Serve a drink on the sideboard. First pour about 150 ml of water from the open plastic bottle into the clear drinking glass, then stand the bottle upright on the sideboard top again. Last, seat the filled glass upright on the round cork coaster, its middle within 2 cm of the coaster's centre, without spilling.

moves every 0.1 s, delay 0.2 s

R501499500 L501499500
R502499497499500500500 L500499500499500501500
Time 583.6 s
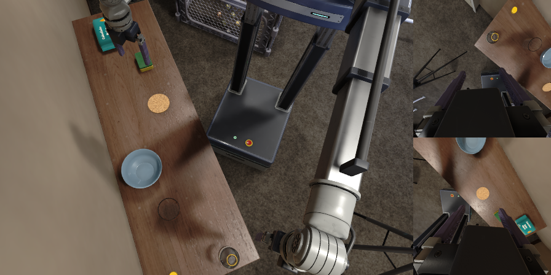C569 R446670382500600500408500539080e466607397 L544670245500600500408500539080e554607268

R504499491498500501500 L499499501497501501500
R508499480495501502500 L498499502494501502500
R513498469492501504500 L497498502490502504500
R516497458489502505500 L496496502487503506500
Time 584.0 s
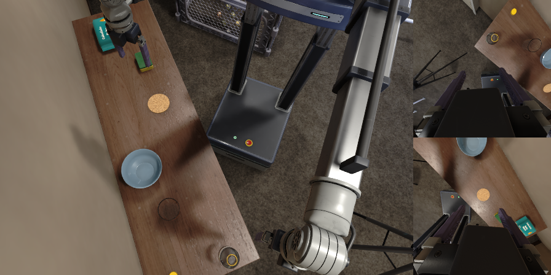C569 R447670378499600497408500540080e468607395 L543670246499600496408500540080e554607271

R520495449487502506500 L495493503485503507500
R521493445486502506500 L494490503483503508500
R522491444485501506500 L494487503483504508500
R521489444485501506500 L494485503483504508500
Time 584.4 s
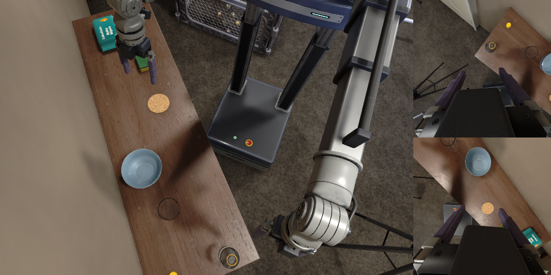C569 R454668359490598481409499542080e478607388 L541667246489597476410500544080e558607284

R521487444485502506500 L494482503483504509500
R521486445485502506500 L494480503483503509500
R521484445485502507500 L494478503484503509500
R520482445486502507500 L493476504484503509500
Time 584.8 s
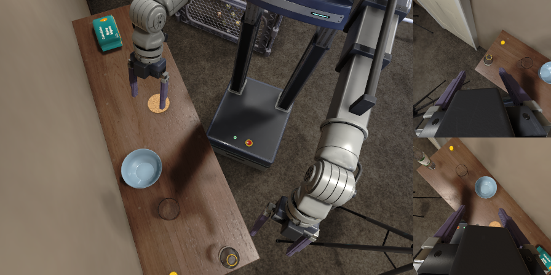C569 R462664336481591463410500544080e488607380 L538661248476586456412500548080e564607298

R520481446486502507500 L493474504484504510500
R520480447486501506500 L493471504484504510500
R521479447486501506500 L494469504484504510500
R519479450487501506500 L494469505485503509500
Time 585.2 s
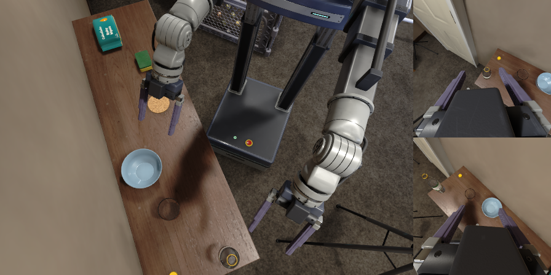C569 R470657314472580447412500547080e499607369 L535651249463571440415500553080e569607309

R517480456488501506500 L495471504486503508500
R513483467491501505500 L496477503489502507500
R509488478494501503500 L497483502493502505500
R505493489496500501500 L498490502496501503500
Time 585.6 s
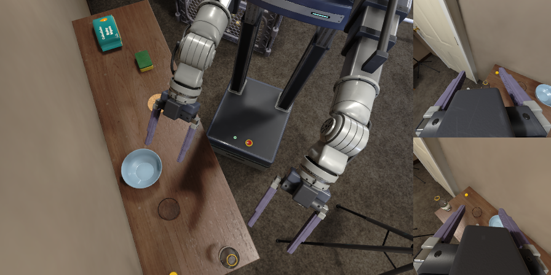C569 R477650296465568436412500548080e507607359 L533641251453554430417500556080e573607317

R501496496
hold
L500499500
hold
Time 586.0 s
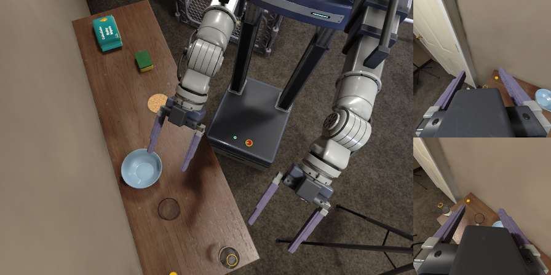C569 R478648293464566434413501548080e508607358 L533638251451550429418500557080e574607319

hold
hold
L500499501
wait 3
R500500501 L500500501
R500502501e501503500 L500502501e500503500
R500506500e501507500 L500506501e500507500
R500510500e501512499 L500510500e500512500
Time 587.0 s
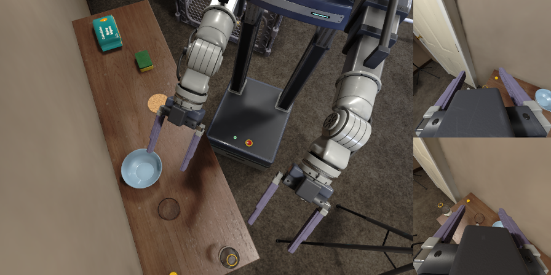C569 R478648293464566434412501548080e508607358 L533638251451550429418500557080e574607319

R500514500e501515499 L500514500e500515500
R500517501e501518500 L500517500e500518500
R500521501e501521499 L500521500e500521500
R500524500e501523499 L500524500e500523499
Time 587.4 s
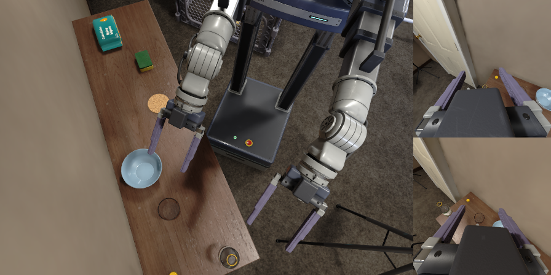C569 R478653293464566434413501548080e508613358 L533643251451550429418500557080e574613319

R500527500e500524497 L501527501e500524499
R500529500500500501500e500524496 L501529501e499524498
R500528501e500523498 L500528500e499523498
R501527501e500524499 L500526500e499524499
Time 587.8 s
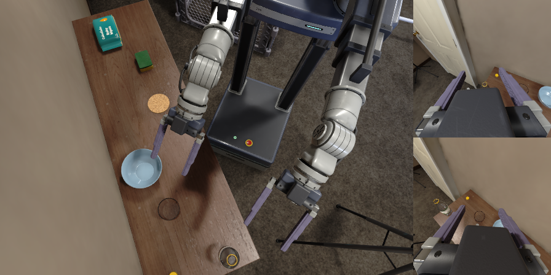C569 R478663293464567435412500548080e508623357 L533653251451551429418500557080e574623318

R501527500e500523499 L500526500e500523499
R500526500e500524499 L500525501e500524500
R500525500e500523500 L500525500e500523500
R500525501e500524500 L500525501e500524500
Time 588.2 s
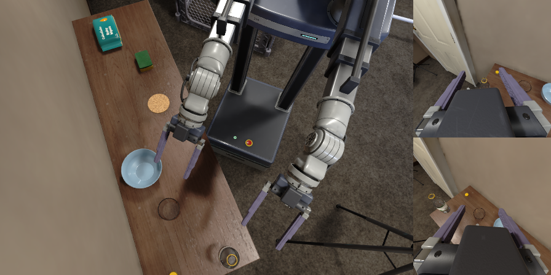C569 R478674293464567435413500548080e508633357 L533664251451552430418500557080e573633318

R500527501e500523499 L500526501e500523499
R500527500e499524499 L500527501e500524499
R500525500e500524499 L500525500e500524499
R500525500e500523500 L500525500e500523500
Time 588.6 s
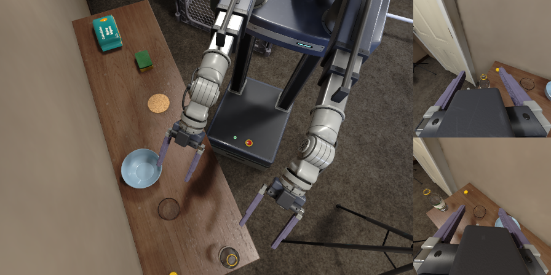C569 R478684293464567435413500548080e508643357 L533674251451552430418500557080e573643318

R500526501e500524500 L501525500e500524500
R500527501e500524499 L501526500e500524499
R500527500e500523499 L500526500e500523499
R500527500e500523499 L500526501e500523499
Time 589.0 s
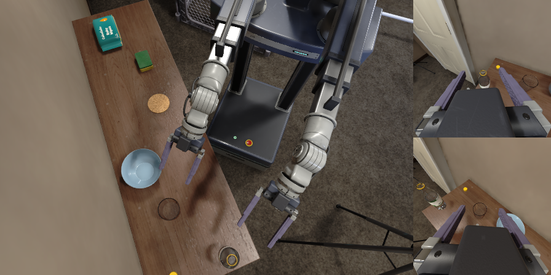C569 R478694293464567435413500548080e508653357 L533684251451551429418500557080e573653318

R500525500e500524500 L500525501e500524500
R501525501e500524500 L500525501e500524500
R501525501e500524500 L500525500e500524499
R500526500e500524499 L500525500e500524499
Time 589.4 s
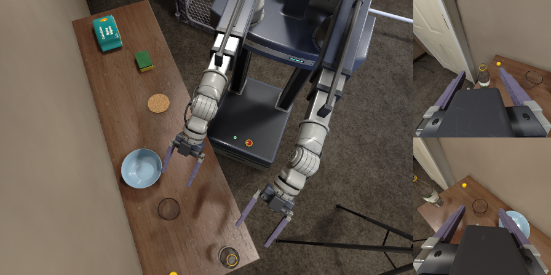C569 R477703293464567435413500548080e508663357 L533694251451551429418500557080e573663318

R500527500e499523498 L500526500e500523499
R500527500e499523499 L500526500e500523499
R500525501e500523500 L500525500e500523500
R500525501e500524500 L500525501e500524500
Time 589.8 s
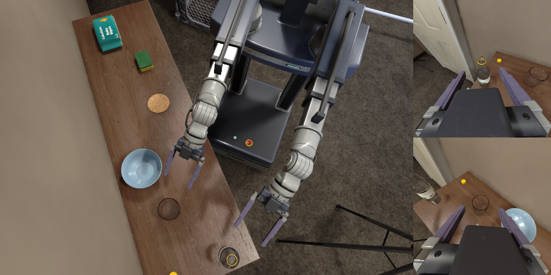C569 R478714293464567435413500548080e508673357 L533704251451551429418500557080e573673318

R500526500e500523499 L500525501e500523500
R500527500e499524498 L500526501e500524499
R500526500e500523499 L500525500e500523499
R500526501e500523500 L500526500e500523499
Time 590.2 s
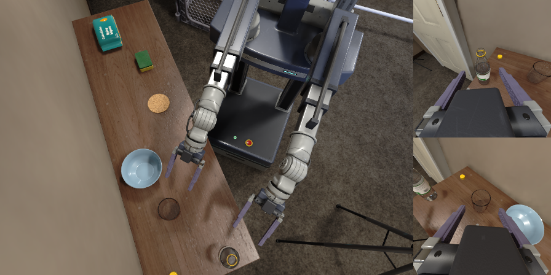C569 R478724293464567435413500548080e508683357 L533714251451551429418500557080e573683318

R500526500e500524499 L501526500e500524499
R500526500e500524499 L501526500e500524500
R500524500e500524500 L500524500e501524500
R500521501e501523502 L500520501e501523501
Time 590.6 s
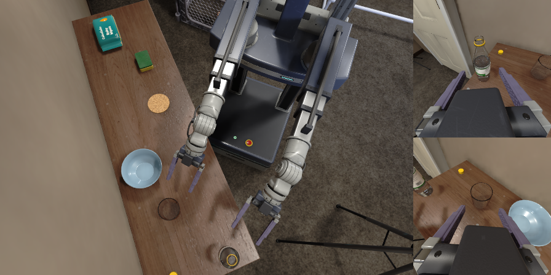C569 R478734293464567435413500548080e508693357 L533724251451552429418500557080e573693318

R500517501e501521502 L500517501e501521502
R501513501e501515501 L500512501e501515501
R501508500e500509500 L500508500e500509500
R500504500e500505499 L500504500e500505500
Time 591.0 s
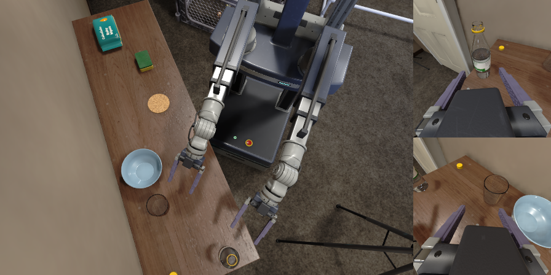C569 R477741293463566434413500548080e508700358 L533731251451550429418500557080e574700319

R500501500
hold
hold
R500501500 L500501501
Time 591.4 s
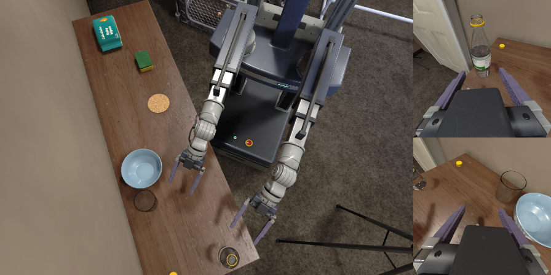C569 R478744293463566434413500548080e508702358 L533734251451550429418500557080e574702319

R500507500e500507500 L500506500e500507500
R500515500e500516500 L500515500e500516500
R500523501e500522499 L500523500e500522499
R500527501e499524499 L500527500e500524499
R500527500e499524498 L500527500e500524499
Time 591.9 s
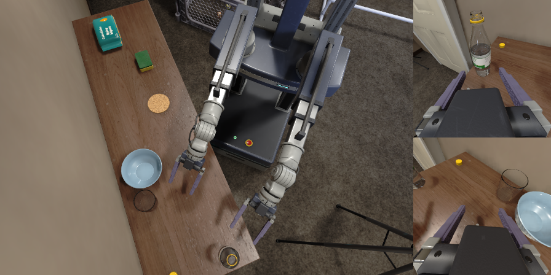C569 R478748293463566434413500548080e508708358 L533738251451550429418500557080e574708318

R500523500e500523500 L500523501e500523500
R500516500e501519501 L500515501e501519501
L500506501
hold
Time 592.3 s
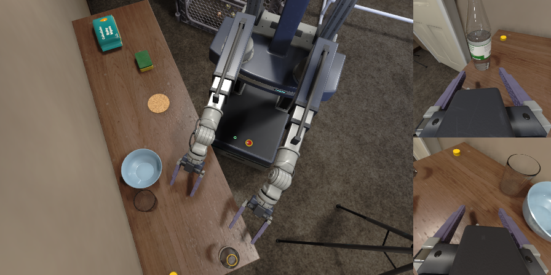C569 R478758293463566434413500548080e508717358 L533748251451550429418500557080e574717319

hold
hold
R500500504 L497500494
R499500509 L493500487
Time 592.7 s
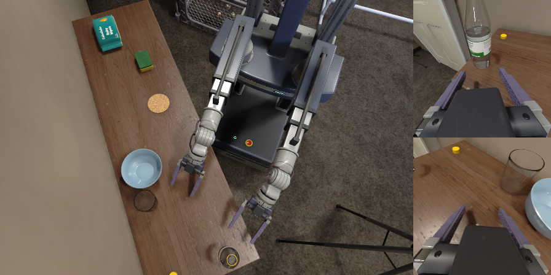C569 R478759293463566434413500548080e508717358 L533749251451550429418500557080e574717319

R497500516 L486500477
R496499523 L480500469
R495499530 L476499464500500500500
R495500533 L476499465
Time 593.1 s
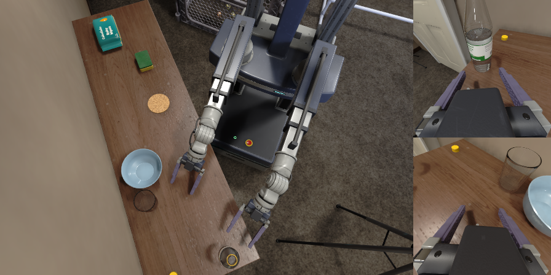C569 R477759297463566434412500548080e508717363 L529749245451550429418500557080e569717310

R495500531 L480499471
R496500527 L485499478
R497499519 L491498486
R498499513 L495498492
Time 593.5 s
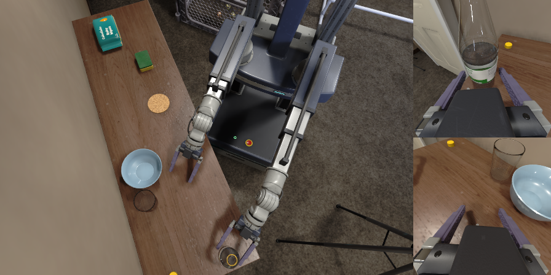C569 R475759309464566434412500548080e508718373 L520749232451550429418500557080e562718300

L498499496
R500500502 L499499499
hold
hold
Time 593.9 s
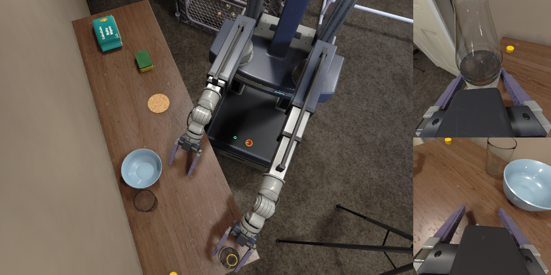C569 R475759314463566434412500548080e507718378 L518749228451550429418500557080e559718295

R500499501500500500500
L500499500500500500495
hold
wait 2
L501499500500500500495
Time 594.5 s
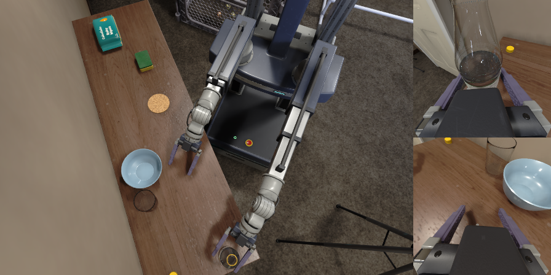C569 R474759315463566434412500548080e507718378 L517749228451550429418500557075e559718295

hold
L500499501500500500495
L500499501
L500499500500500500495
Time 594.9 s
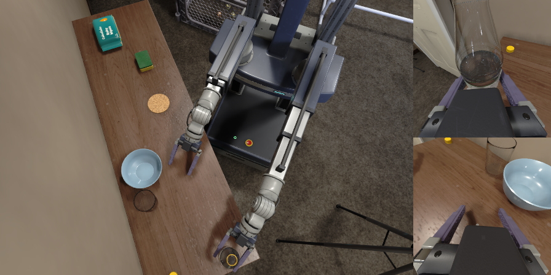C569 R474759315463566434412500548080e507718378 L518749228451550429418500557065e559718295

hold
L500499500500500500495
hold
L500499500500500500495
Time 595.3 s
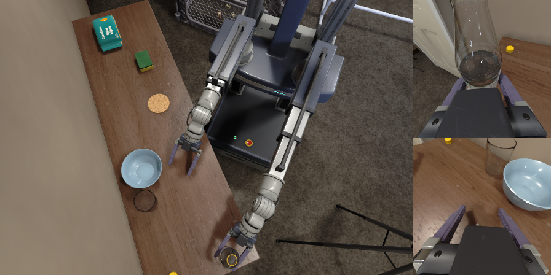C569 R474759315463566434412500548080e507718378 L518749228451550429418500557061e559718295

hold
L500499500500500500504
hold
hold
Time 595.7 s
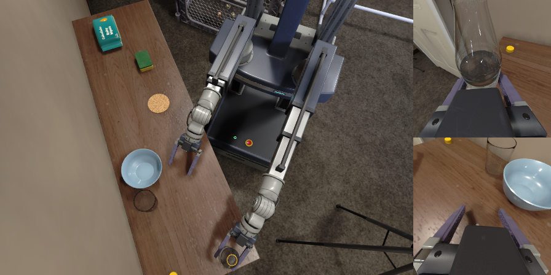C569 R474759315463566434412500548080e507718378 L517749228451550429418500557061e559718295

R500497500 L500496500
R500490500e500490499 L500490500e500490500
R500481500e500483500 L501480500e500483500
R501474501e501477501 L501473501e501477501
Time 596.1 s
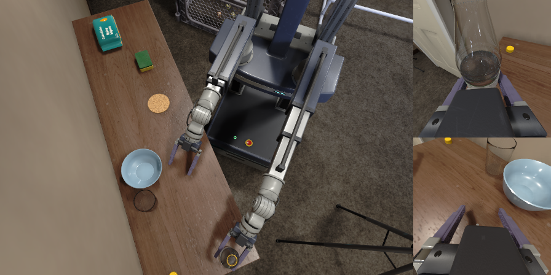C569 R474759314464566434412500548080e507717378 L517749228451550429418500557061e559717295

R501472501e501476501 L501471501e501476502
R500475500e500476500 L500474501e500476501
R500481500e499480498 L500480501e500480500
R500490500e500490499 L500489501e500490500
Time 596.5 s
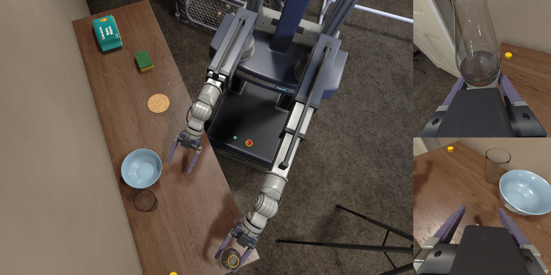C569 R475749314463566434412500548080e507709379 L518739228451550429418500557061e559709295

hold
hold
L498499501499501498500
L494498502497503496500
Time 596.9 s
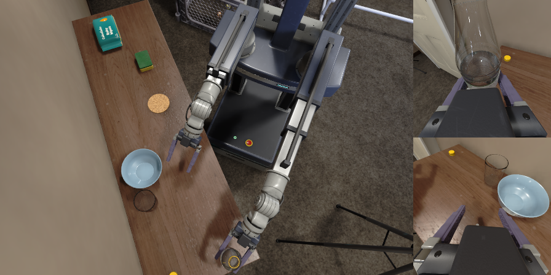C569 R474746314464566434413500548080e507704378 L517736228451550429418500557061e559704295

L486498504495505493500
L480498506493507489500
L474499508491509486500
L472498508490511484500
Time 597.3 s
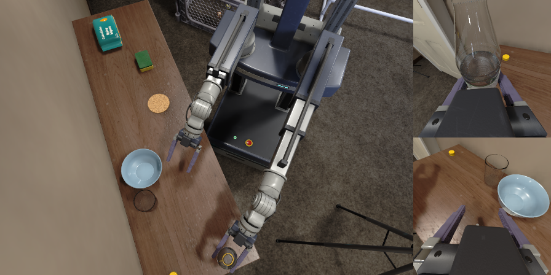C569 R474746314464566434413500548080e507704378 L512736229451550429422512562061e555704296

L470498509489512483500
L470498509489512483500
L470498509489511484500
L470498508489511483500
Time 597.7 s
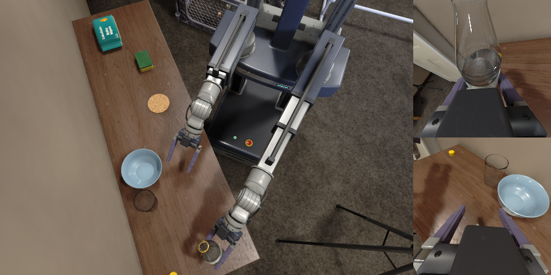C569 R474746314464566434413500548080e507704378 L501736233451550429438538569061e544704299

L471498508489511483500
L470499509489512483500
L471499509489512483500
L470498509489511483500
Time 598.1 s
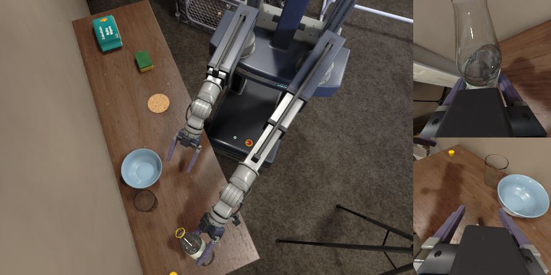C569 R474746314464566434413500548080e507704378 L490736236452550428458559569061e536704301

L470498508489511484500
L470498509489511483500
L471499509490511483500
L472498508490511484500
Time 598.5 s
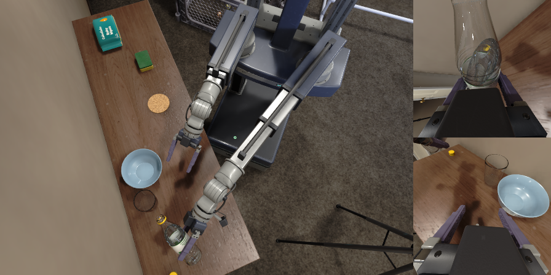C569 R474746314464566434413500548080e507704378 L477736239452550428485576563061e525704303

L474498507491510486500
L478498506492509487500
L482498506493507490500
L487498505495505492500
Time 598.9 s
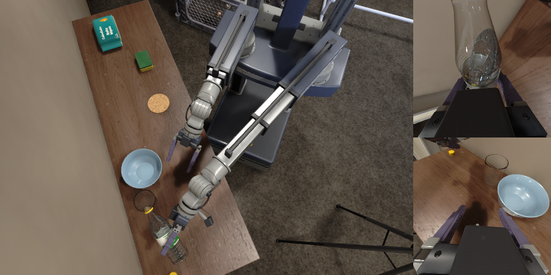C569 R474746314464566434413500548080e507704378 L465736242452550428514585550061e512704306

L491499503497504494500
L495499502498503496500
L498498501
hold
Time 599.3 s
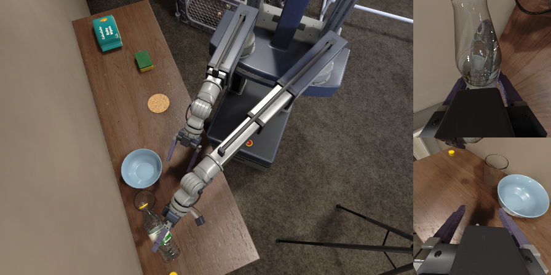C569 R474746314464566434413500548080e507704378 L461736243453550428525586544061e508704306

hold
hold
hold
hold
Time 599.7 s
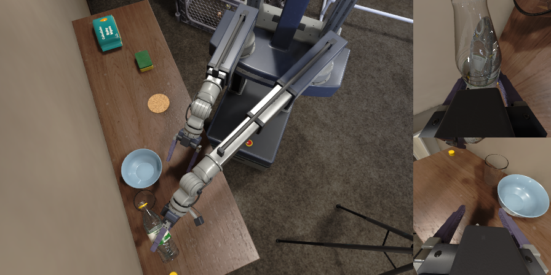C569 R474746314464566434413500548080e507704378 L460736244452550428525586544061e508704307

hold
hold
hold
hold
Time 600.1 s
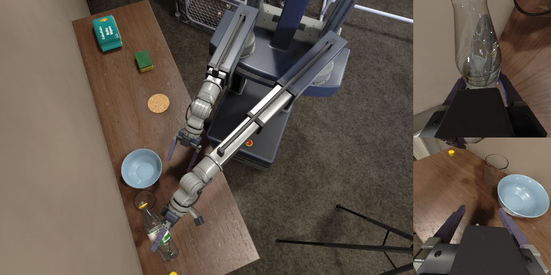C569 R474746314464566434413500548080e507704378 L460736244453550428525586544061e508704307

L499498499498502497500
L497498498496504494500
L495498496494506491500
L494498495493508488500
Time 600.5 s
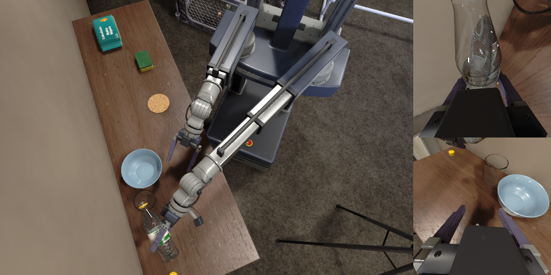C569 R474746314464566434413500548080e507704378 L460736243453550428529586541061e507704306

L493499496493508488500
L494498497494507490500
L496498499496504494500
L498498499498502497500
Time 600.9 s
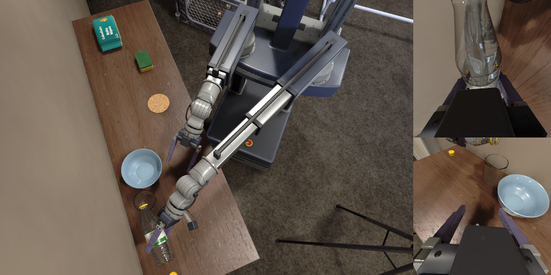C569 R474746314464566434413500548080e507704378 L457736241453550428546584528061e504704304

hold
L500498500500501499500
L500498501500501499500
L500498501500501499500
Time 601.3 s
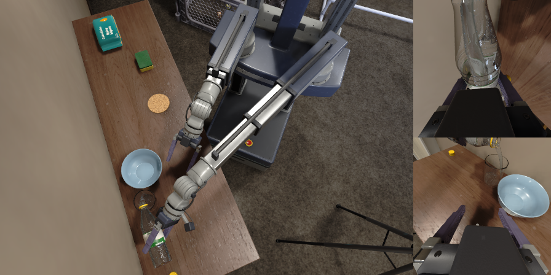C569 R474746314464566434413500548080e507704378 L456736241453550428549583525061e504704304

L500498500500501499500
L500498500
L500498500499500499500
L500498501499501498500
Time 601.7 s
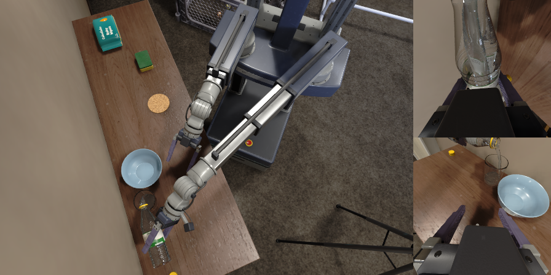C569 R474746314464566434413500548080e507704378 L456736241452550428551583524061e503704303

L499499501
L500499500500501499500
L500499500500501499500
L500498500
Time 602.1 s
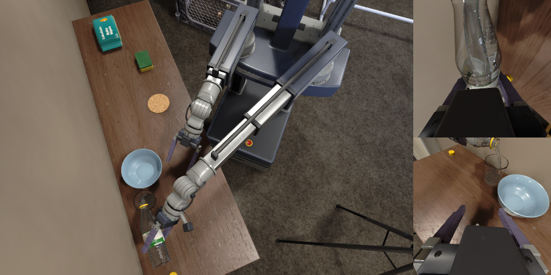C569 R474746314464566434413500548080e507704378 L455736241453550428553582523061e503704303

L500498500499500499500
L499498500499501498500
hold
L500498501500501499500
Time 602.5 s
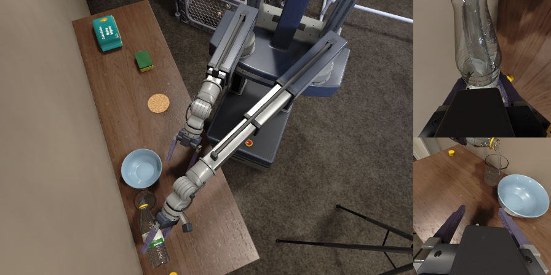C569 R474746314464566434413500548080e507704378 L455736240453550428554581521061e502704303

L500498501500501499500
hold
L499498500499501499500
L499498500499501498500
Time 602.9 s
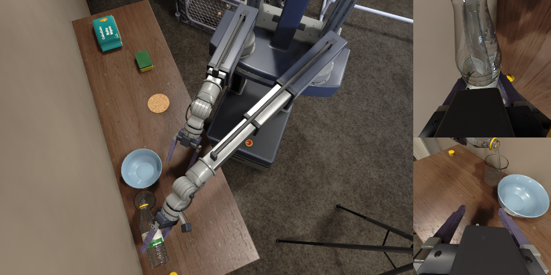C569 R474746314464566434413500548080e507704378 L455736240452550428556581520061e502704303

hold
L500499500500500499500
L500499500500501499500
hold
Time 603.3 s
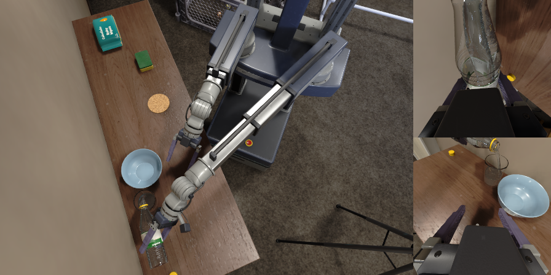C569 R474746314464566434413500548080e507704378 L454736240453550428557580518061e502704303

L502498501501499501500
L504498502503497504500
L508498504506493509500
L512498505509490514500
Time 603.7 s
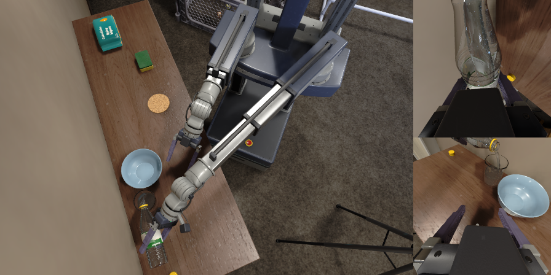C569 R474746314464566434413500548080e507704378 L454736240453550428557580519061e502704303

L514498507511489517500
L515499507512488518500
L520499502512487518500
L527499496512487518500
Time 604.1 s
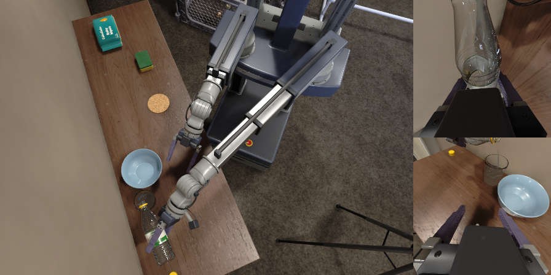C569 R474746314464566434412500548080e507704378 L460736243452550428532586539061e507704306

L532498493512488518500
L534498493512488518500
L533498493512488518500
L533498492512487518500
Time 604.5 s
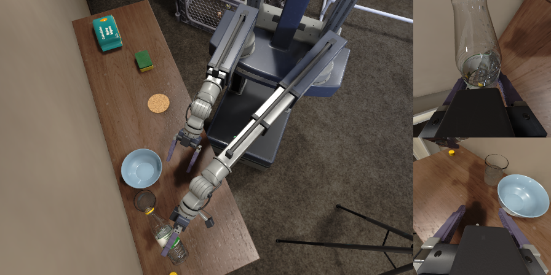C569 R474746314464566434412500548080e507704378 L471736240452550428502583556061e518704304

L533498492512487518500
L533498492512487518500
L533498493512488518500
L533499493512488518500
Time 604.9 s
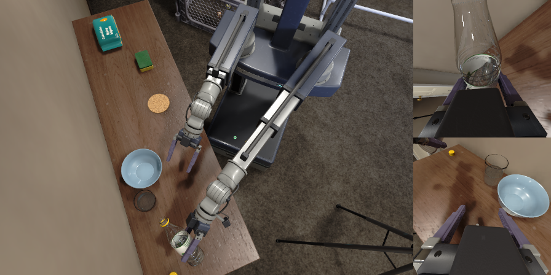C569 R474746314464566434412500548080e507704378 L484736237452550428471568567061e530704302

L533499492512487518500
L532499492512487518500
L533498492512487518500
L533498493512488518500
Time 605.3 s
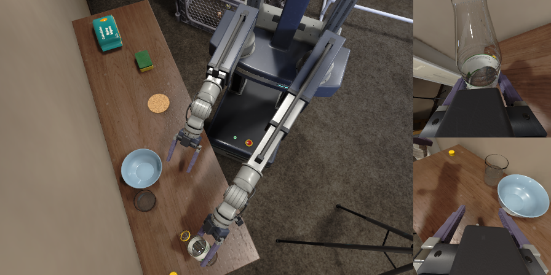C569 R474746314464566434412500548080e507704378 L498736233452550428444545569061e541704299

L532498493512488518500
L531499493511489517500
L527499494510490514500
L522499495508492512500
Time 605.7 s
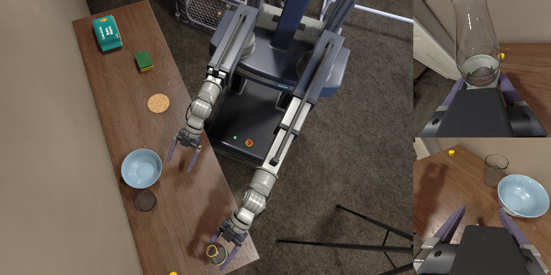C569 R474746314464566434412500548080e507704378 L509736230451550429426520565061e550704297

L515498497506494508500
L509499498503496505500
L504499500502498502500
L502499500
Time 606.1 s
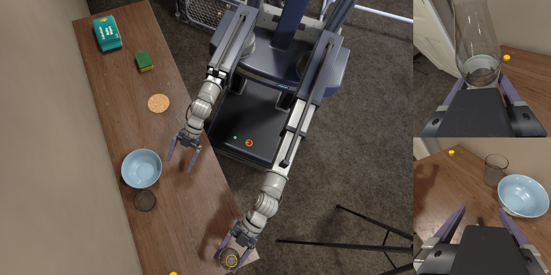C569 R474746314464566434413500548080e507704378 L517736228451550429418501557061e559704296

hold
hold
hold
R500501501 L500500501
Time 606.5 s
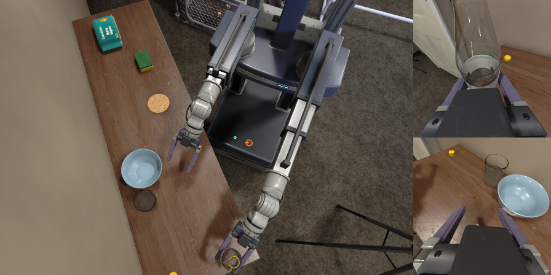C569 R474746314464566434413500548080e507704378 L518736228451550429418500557061e559704295

R500508501e500509500 L500507501e500509500
R500517501e500517500 L500516501e500517500
R500524500e500522498 L500524500e500522499
R500527500e499524498 L500526500e500524499
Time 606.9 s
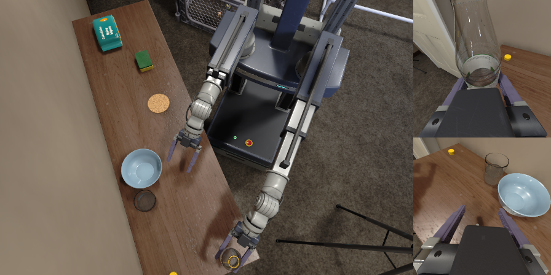C569 R474749314464566434412500548080e507707378 L518739228451550429418500557061e559707295

R500525500e500524499 L500524500e500524499
R501518501e501520501 L500517501e501520501
R501508501e501511501 L501508501e501511501
hold
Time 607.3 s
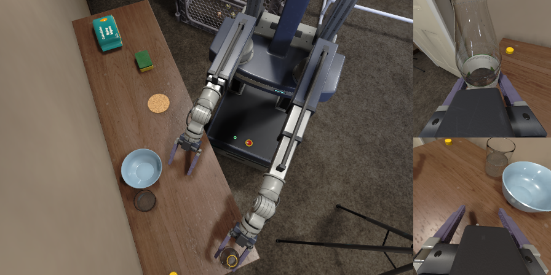C569 R474759314464566435413500548080e507717378 L517749228451550429418500557061e559717295

R500499500
hold
hold
R499499498500502500500 L500499500500500500519
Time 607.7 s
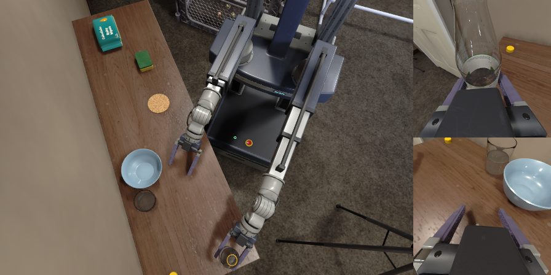C569 R475759314464566434412500548080e507718378 L518749228451550429418500557061e559718295

R499499495500505500500 L501499501
R498500491500509500500 L503499505
R497500488500513500500 L507500511
R495499484500517500500 L514500520
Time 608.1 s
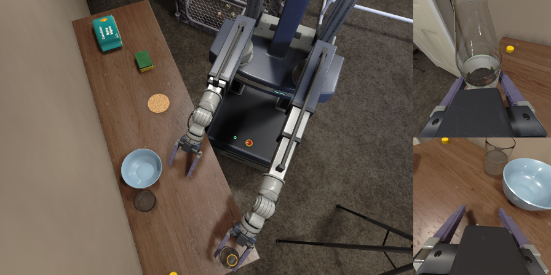C569 R474759312459566437416500554080e509718375 L518749229451550429418500557076e560718296

R494499482500519500500 L520499530
R494499481500520500500 L526499539
R494499481500520500500 L528499543
R494499482500520500500 L528499541
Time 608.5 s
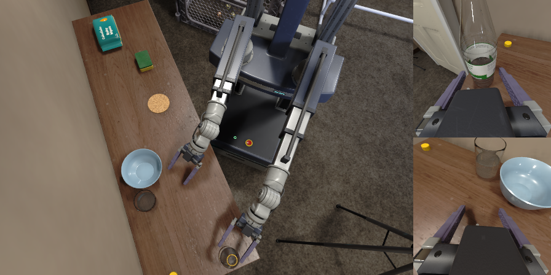C569 R472759306445566449432500573080e513718361 L526749240451550429418500557080e567718307

R494499482500520500500 L524499535
R494499482500520500500 L517500525
R494499482500520500500 L510500516
R493499483500520500500 L505500508
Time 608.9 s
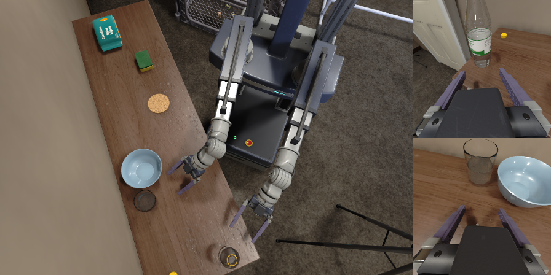C569 R469759299434566464452500588080e516718348 L535749253451550429418500557080e575718319

R493499483500521500500
R493499483500520500500 L500499500
R494499483500520500500
R493500484500520500500
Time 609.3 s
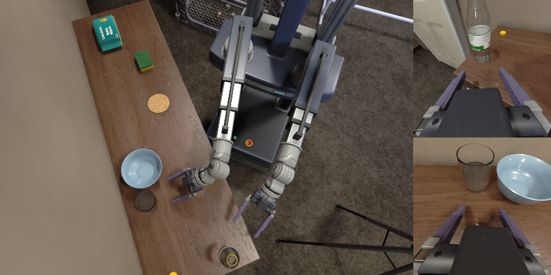C569 R466759291426566487483500598080e517718324 L537749256451550429418500557080e577718324

R493499484500520500500
R493499484500520500500
R494499484500520500500
R493499484500520500500
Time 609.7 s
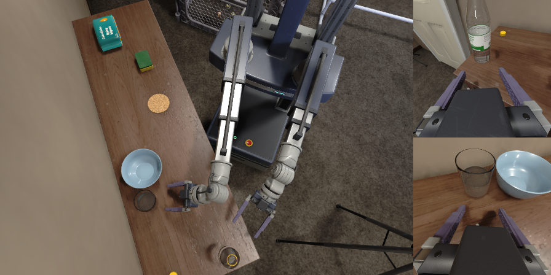C569 R463759284426566508511500599080e514718304 L537749256451550429418500557080e577718324

R493499484500520500500
R493499485500520500500
R493499485500519500500
R494499487500517500500
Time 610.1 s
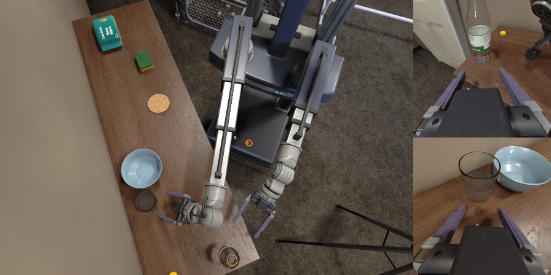C569 R461759278431566529538500592080e508718284 L537749256451550429418500557080e577718324

R495499488500515500500
R496499491500512500500
R497499493500510500500
R498499496500507500500
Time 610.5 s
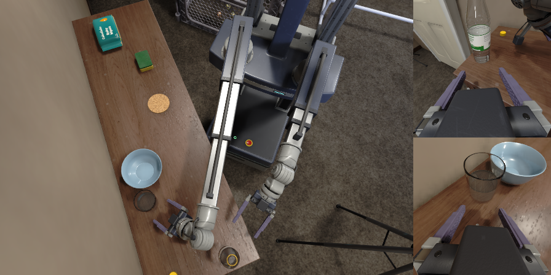C569 R458760272439566543557500582080e502718270 L537749256451550429418500557080e577718324

R499499497500504500500
R499499499
hold
hold
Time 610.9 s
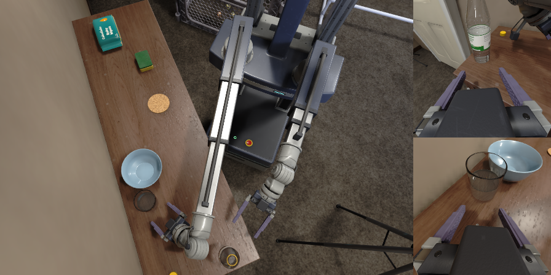C569 R458760271442566547563500578080e499718266 L537749256451550429418500557080e577718323

R500499501500500500500
hold
R499499502
R496499504
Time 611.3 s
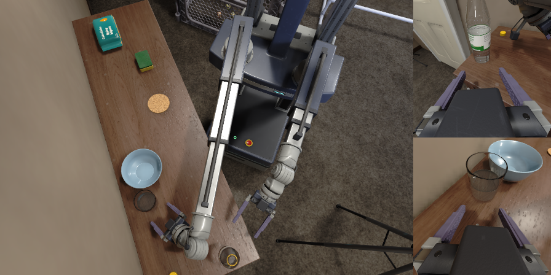C569 R457760271442567547563500578080e499718266 L537749256451550429418500557080e577718323

R490499509
R484499514
R481499516
R482499514
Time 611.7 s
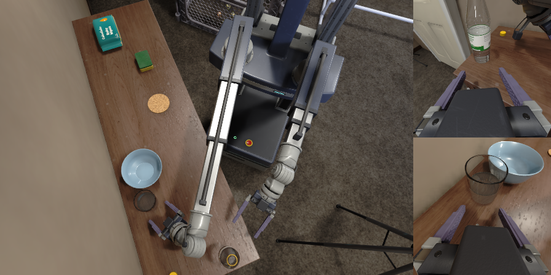C569 R454760274442567547563500578080e496718269 L537749256451550429418500557080e577718324

R484499513
R486499512
R487498512
R487498511
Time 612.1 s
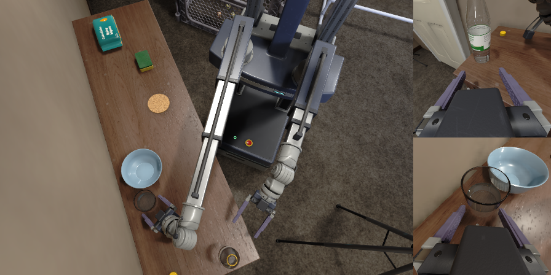C569 R448760279442567547563500578080e491718273 L537749256451550429418500557080e577718324

R489499509
R492499506
R496499504
hold
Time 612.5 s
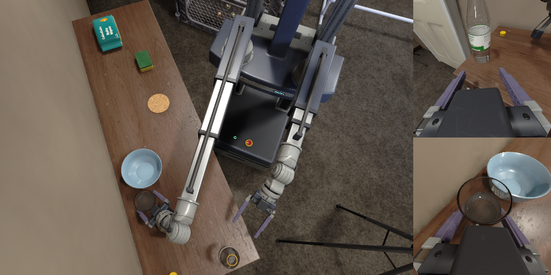C569 R443760283442567547563500578080e486718278 L537749256451550429418500557080e577718324

hold
hold
R500499500500500500495
hold
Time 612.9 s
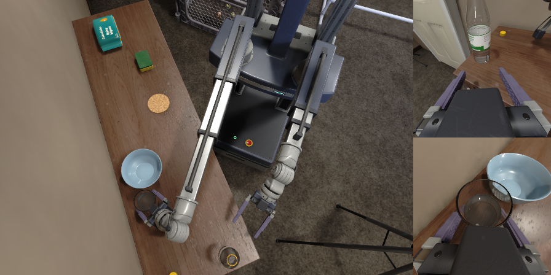C569 R442760283442567547563500578080e486718278 L537749256451550429418500557080e577718324

hold
hold
hold
R500499501500500500495
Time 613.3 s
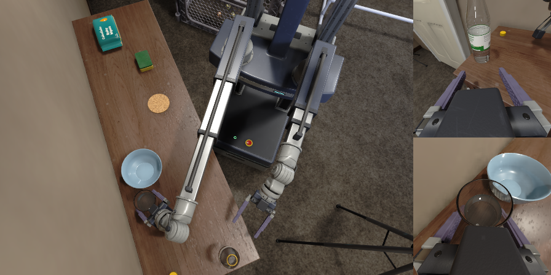C569 R442760283442567547563500578075e486718278 L537749256451550429418500557080e577718323

hold
R500499501500500500495
hold
hold
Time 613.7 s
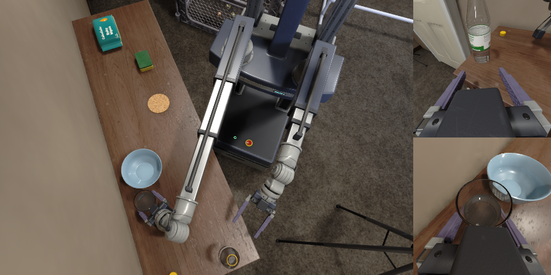C569 R442760283442567547563500578074e486718278 L537749256451550429418500557080e577718323

R500496501 L500497501
R500490501e500492500 L500491501e500492500
R500483501e500485500 L500484501e500485500
R501480501e500482499 L501481501e500482500
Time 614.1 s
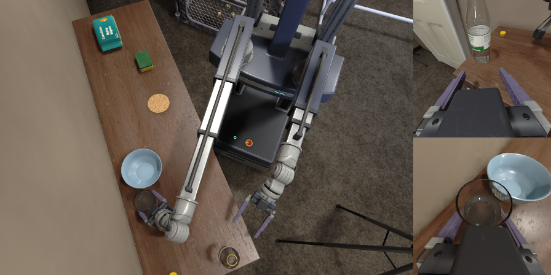C569 R442759283442567547563500578074e486717278 L537748256451550429418500557080e577717324

R501484500e500487499 L501485501e500487500
hold
hold
hold
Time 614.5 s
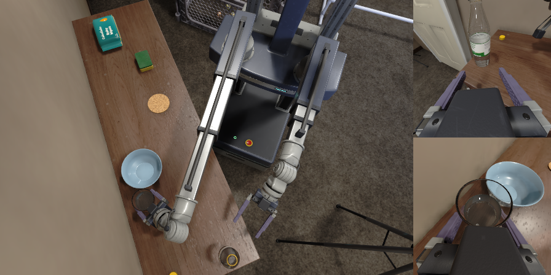C569 R442753283442567547563500578074e486711278 L537743256451550429418500557080e577711324

R504498500
R508498499
R515498500500499500500
R522498504500498500500
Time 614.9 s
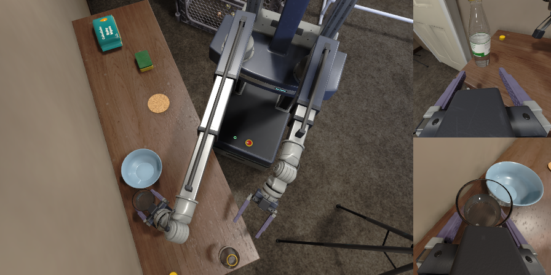C569 R444753283442567547563500578074e487711278 L537743256451550429418500557080e577711324

R530498511500496500500
R535498518500496500500
R537498526500496500500
R537498533500497500500
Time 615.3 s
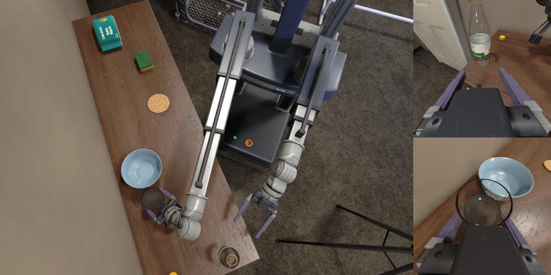C569 R454753287440566545559500580074e498711283 L537743256451550429418500557080e577711324

R534498538500497500500
R530498542500498500500
R524499545
R518499548
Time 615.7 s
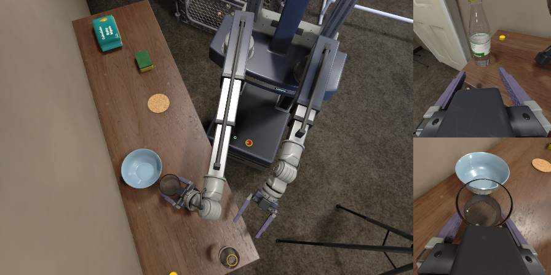C569 R468753301438566542556500583074e512711299 L537743256451550429418500557080e577711324

R512499550500500500500
R507498551
R501498551500501500500
R495499551500502500500
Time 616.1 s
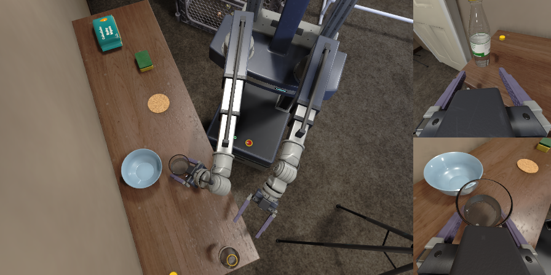C569 R474753318438567541556500583074e516711314 L537743256451550429418500557080e577711324

R489499550500503500500
R486498549500503500500
R483498549500503500500
R481498548500503500500
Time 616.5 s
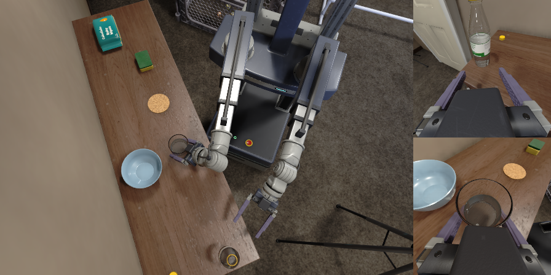C569 R471753341439567543558500581074e514711339 L537743256451550429418500557080e577711324

R478498547500503500500
R477498546500503500500
R476498545500503500500
R476498545500503500500
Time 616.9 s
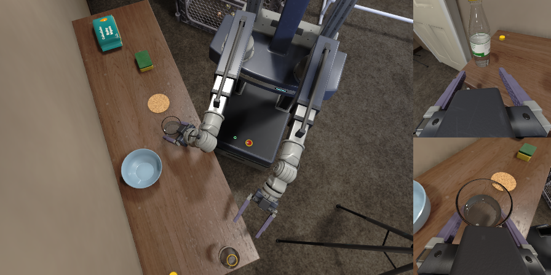C569 R463753358441567546561500579074e509711351 L537743256451550429418500557080e577711324

R476498545500503500500
R477498544500503500500
R479498543500503500500
R482498539500503500500
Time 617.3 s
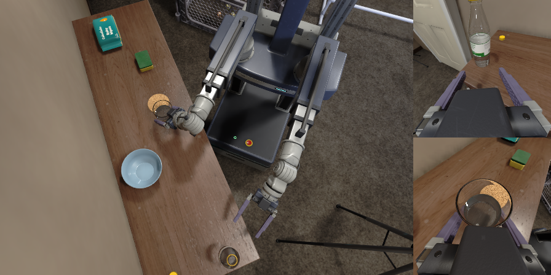C569 R452753379443567548565500576074e499711371 L537743256451550429418500557080e577711324

R485498533500503500500
R488498526
R492498517500501500500
R496498510500501500500
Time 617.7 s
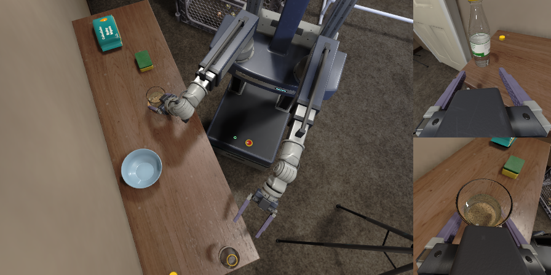C569 R446753393445567550568500574074e494711382 L537743256451550429418500557080e577711324

R499498504
hold
hold
R500499500 L500500500
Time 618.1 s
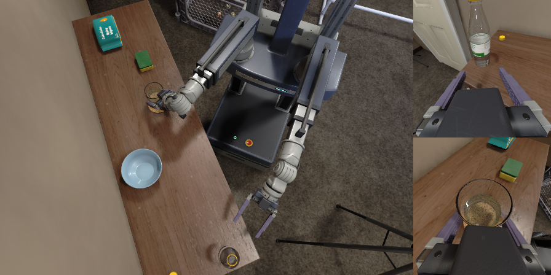C569 R445753396446567551568500573074e493711384 L537743256451550429418500557080e577711324

R500503500e501505500 L500504500e500505500
R501510500e501512500 L500510500e500512500
R501514500e501516500 L500515500e500516500
R501511500e501513500 L500512500e500513500
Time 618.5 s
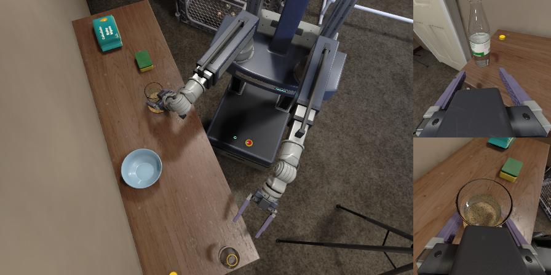C569 R444754396446567551568500573074e493712384 L537744256451550429418500557080e577712323

Re500506500 Le500506500
hold
hold
R500499500500500500500
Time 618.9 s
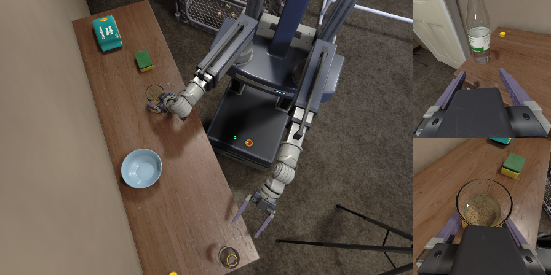C569 R445758396445566551568500573074e493716384 L537748256451550429418500557080e577716324

hold
R500500500500500500510
hold
hold
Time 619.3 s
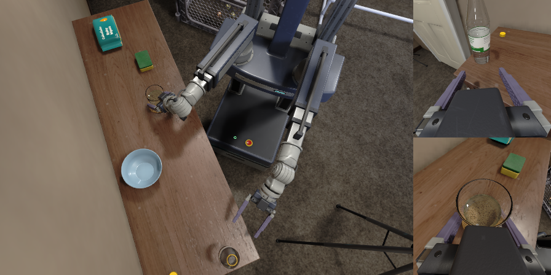C569 R445758396446567551568500573074e493716384 L537748256451550429418500557080e577716324

hold
hold
R502500499
R505500496
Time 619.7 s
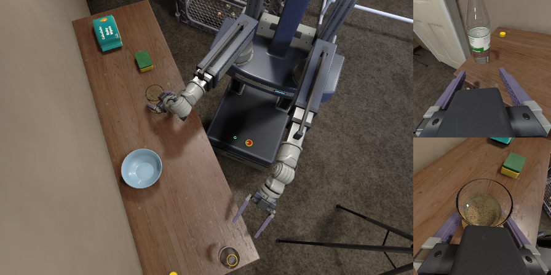C569 R445758396446567551568500573080e493716384 L537748256451550429418500557080e577716323

R510499491
R515499486
R521499481
R526499477
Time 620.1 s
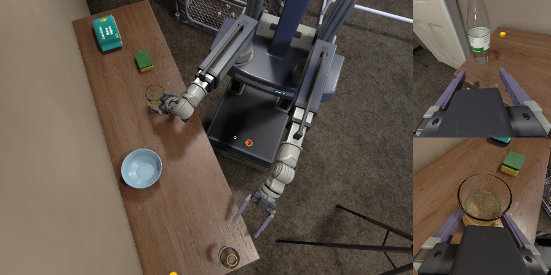C569 R448758392445566551568500573080e496717382 L537748256451550429418500557080e577717324

R529499474
R531500473
R530500473
R528500474
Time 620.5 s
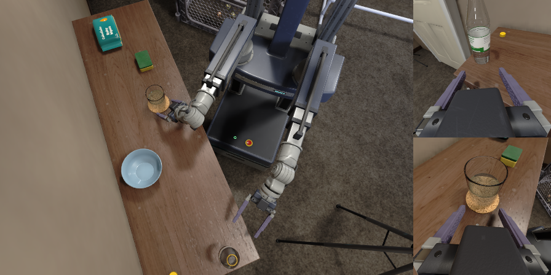C569 R458758384445566551568500573080e502717375 L537748256451550429418500557080e577717324

R522500479
R516500486
R508499494
R503499498
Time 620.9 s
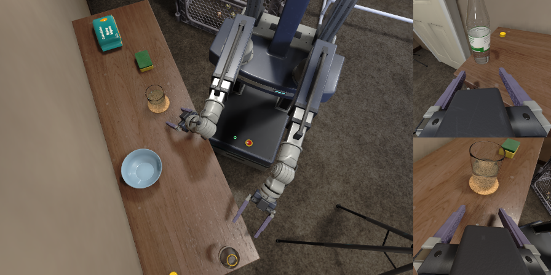C569 R469758373445566551568500573080e511717365 L537748256451550429418500557080e577717324

hold
hold
hold
hold
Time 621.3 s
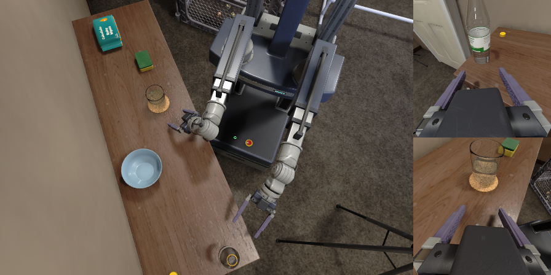C569 R469758373445566551568500573080e511717364 L537748256451550429418500557080e577717324

hold
hold
hold
hold
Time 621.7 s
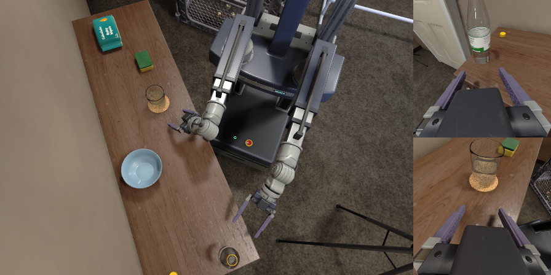C569 R469758373445566551568500573080e511717365 L537748256451550429418500557080e577717324

hold
hold
hold
hold
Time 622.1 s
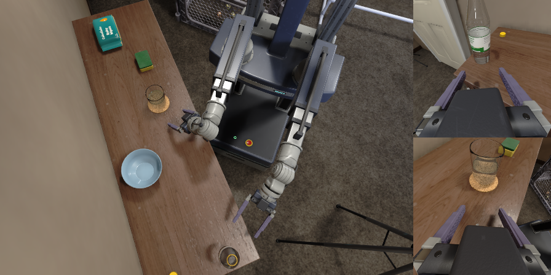C569 R469758373445566551568500573080e511717365 L537748256451550429418500557080e577717324

hold
hold
hold
hold
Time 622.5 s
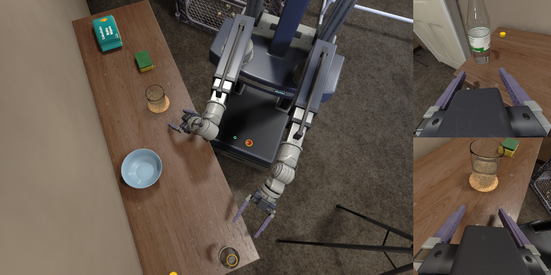C569 R469758373445566551568500573080e511717364 L537748256451550429418500557080e577717324

done
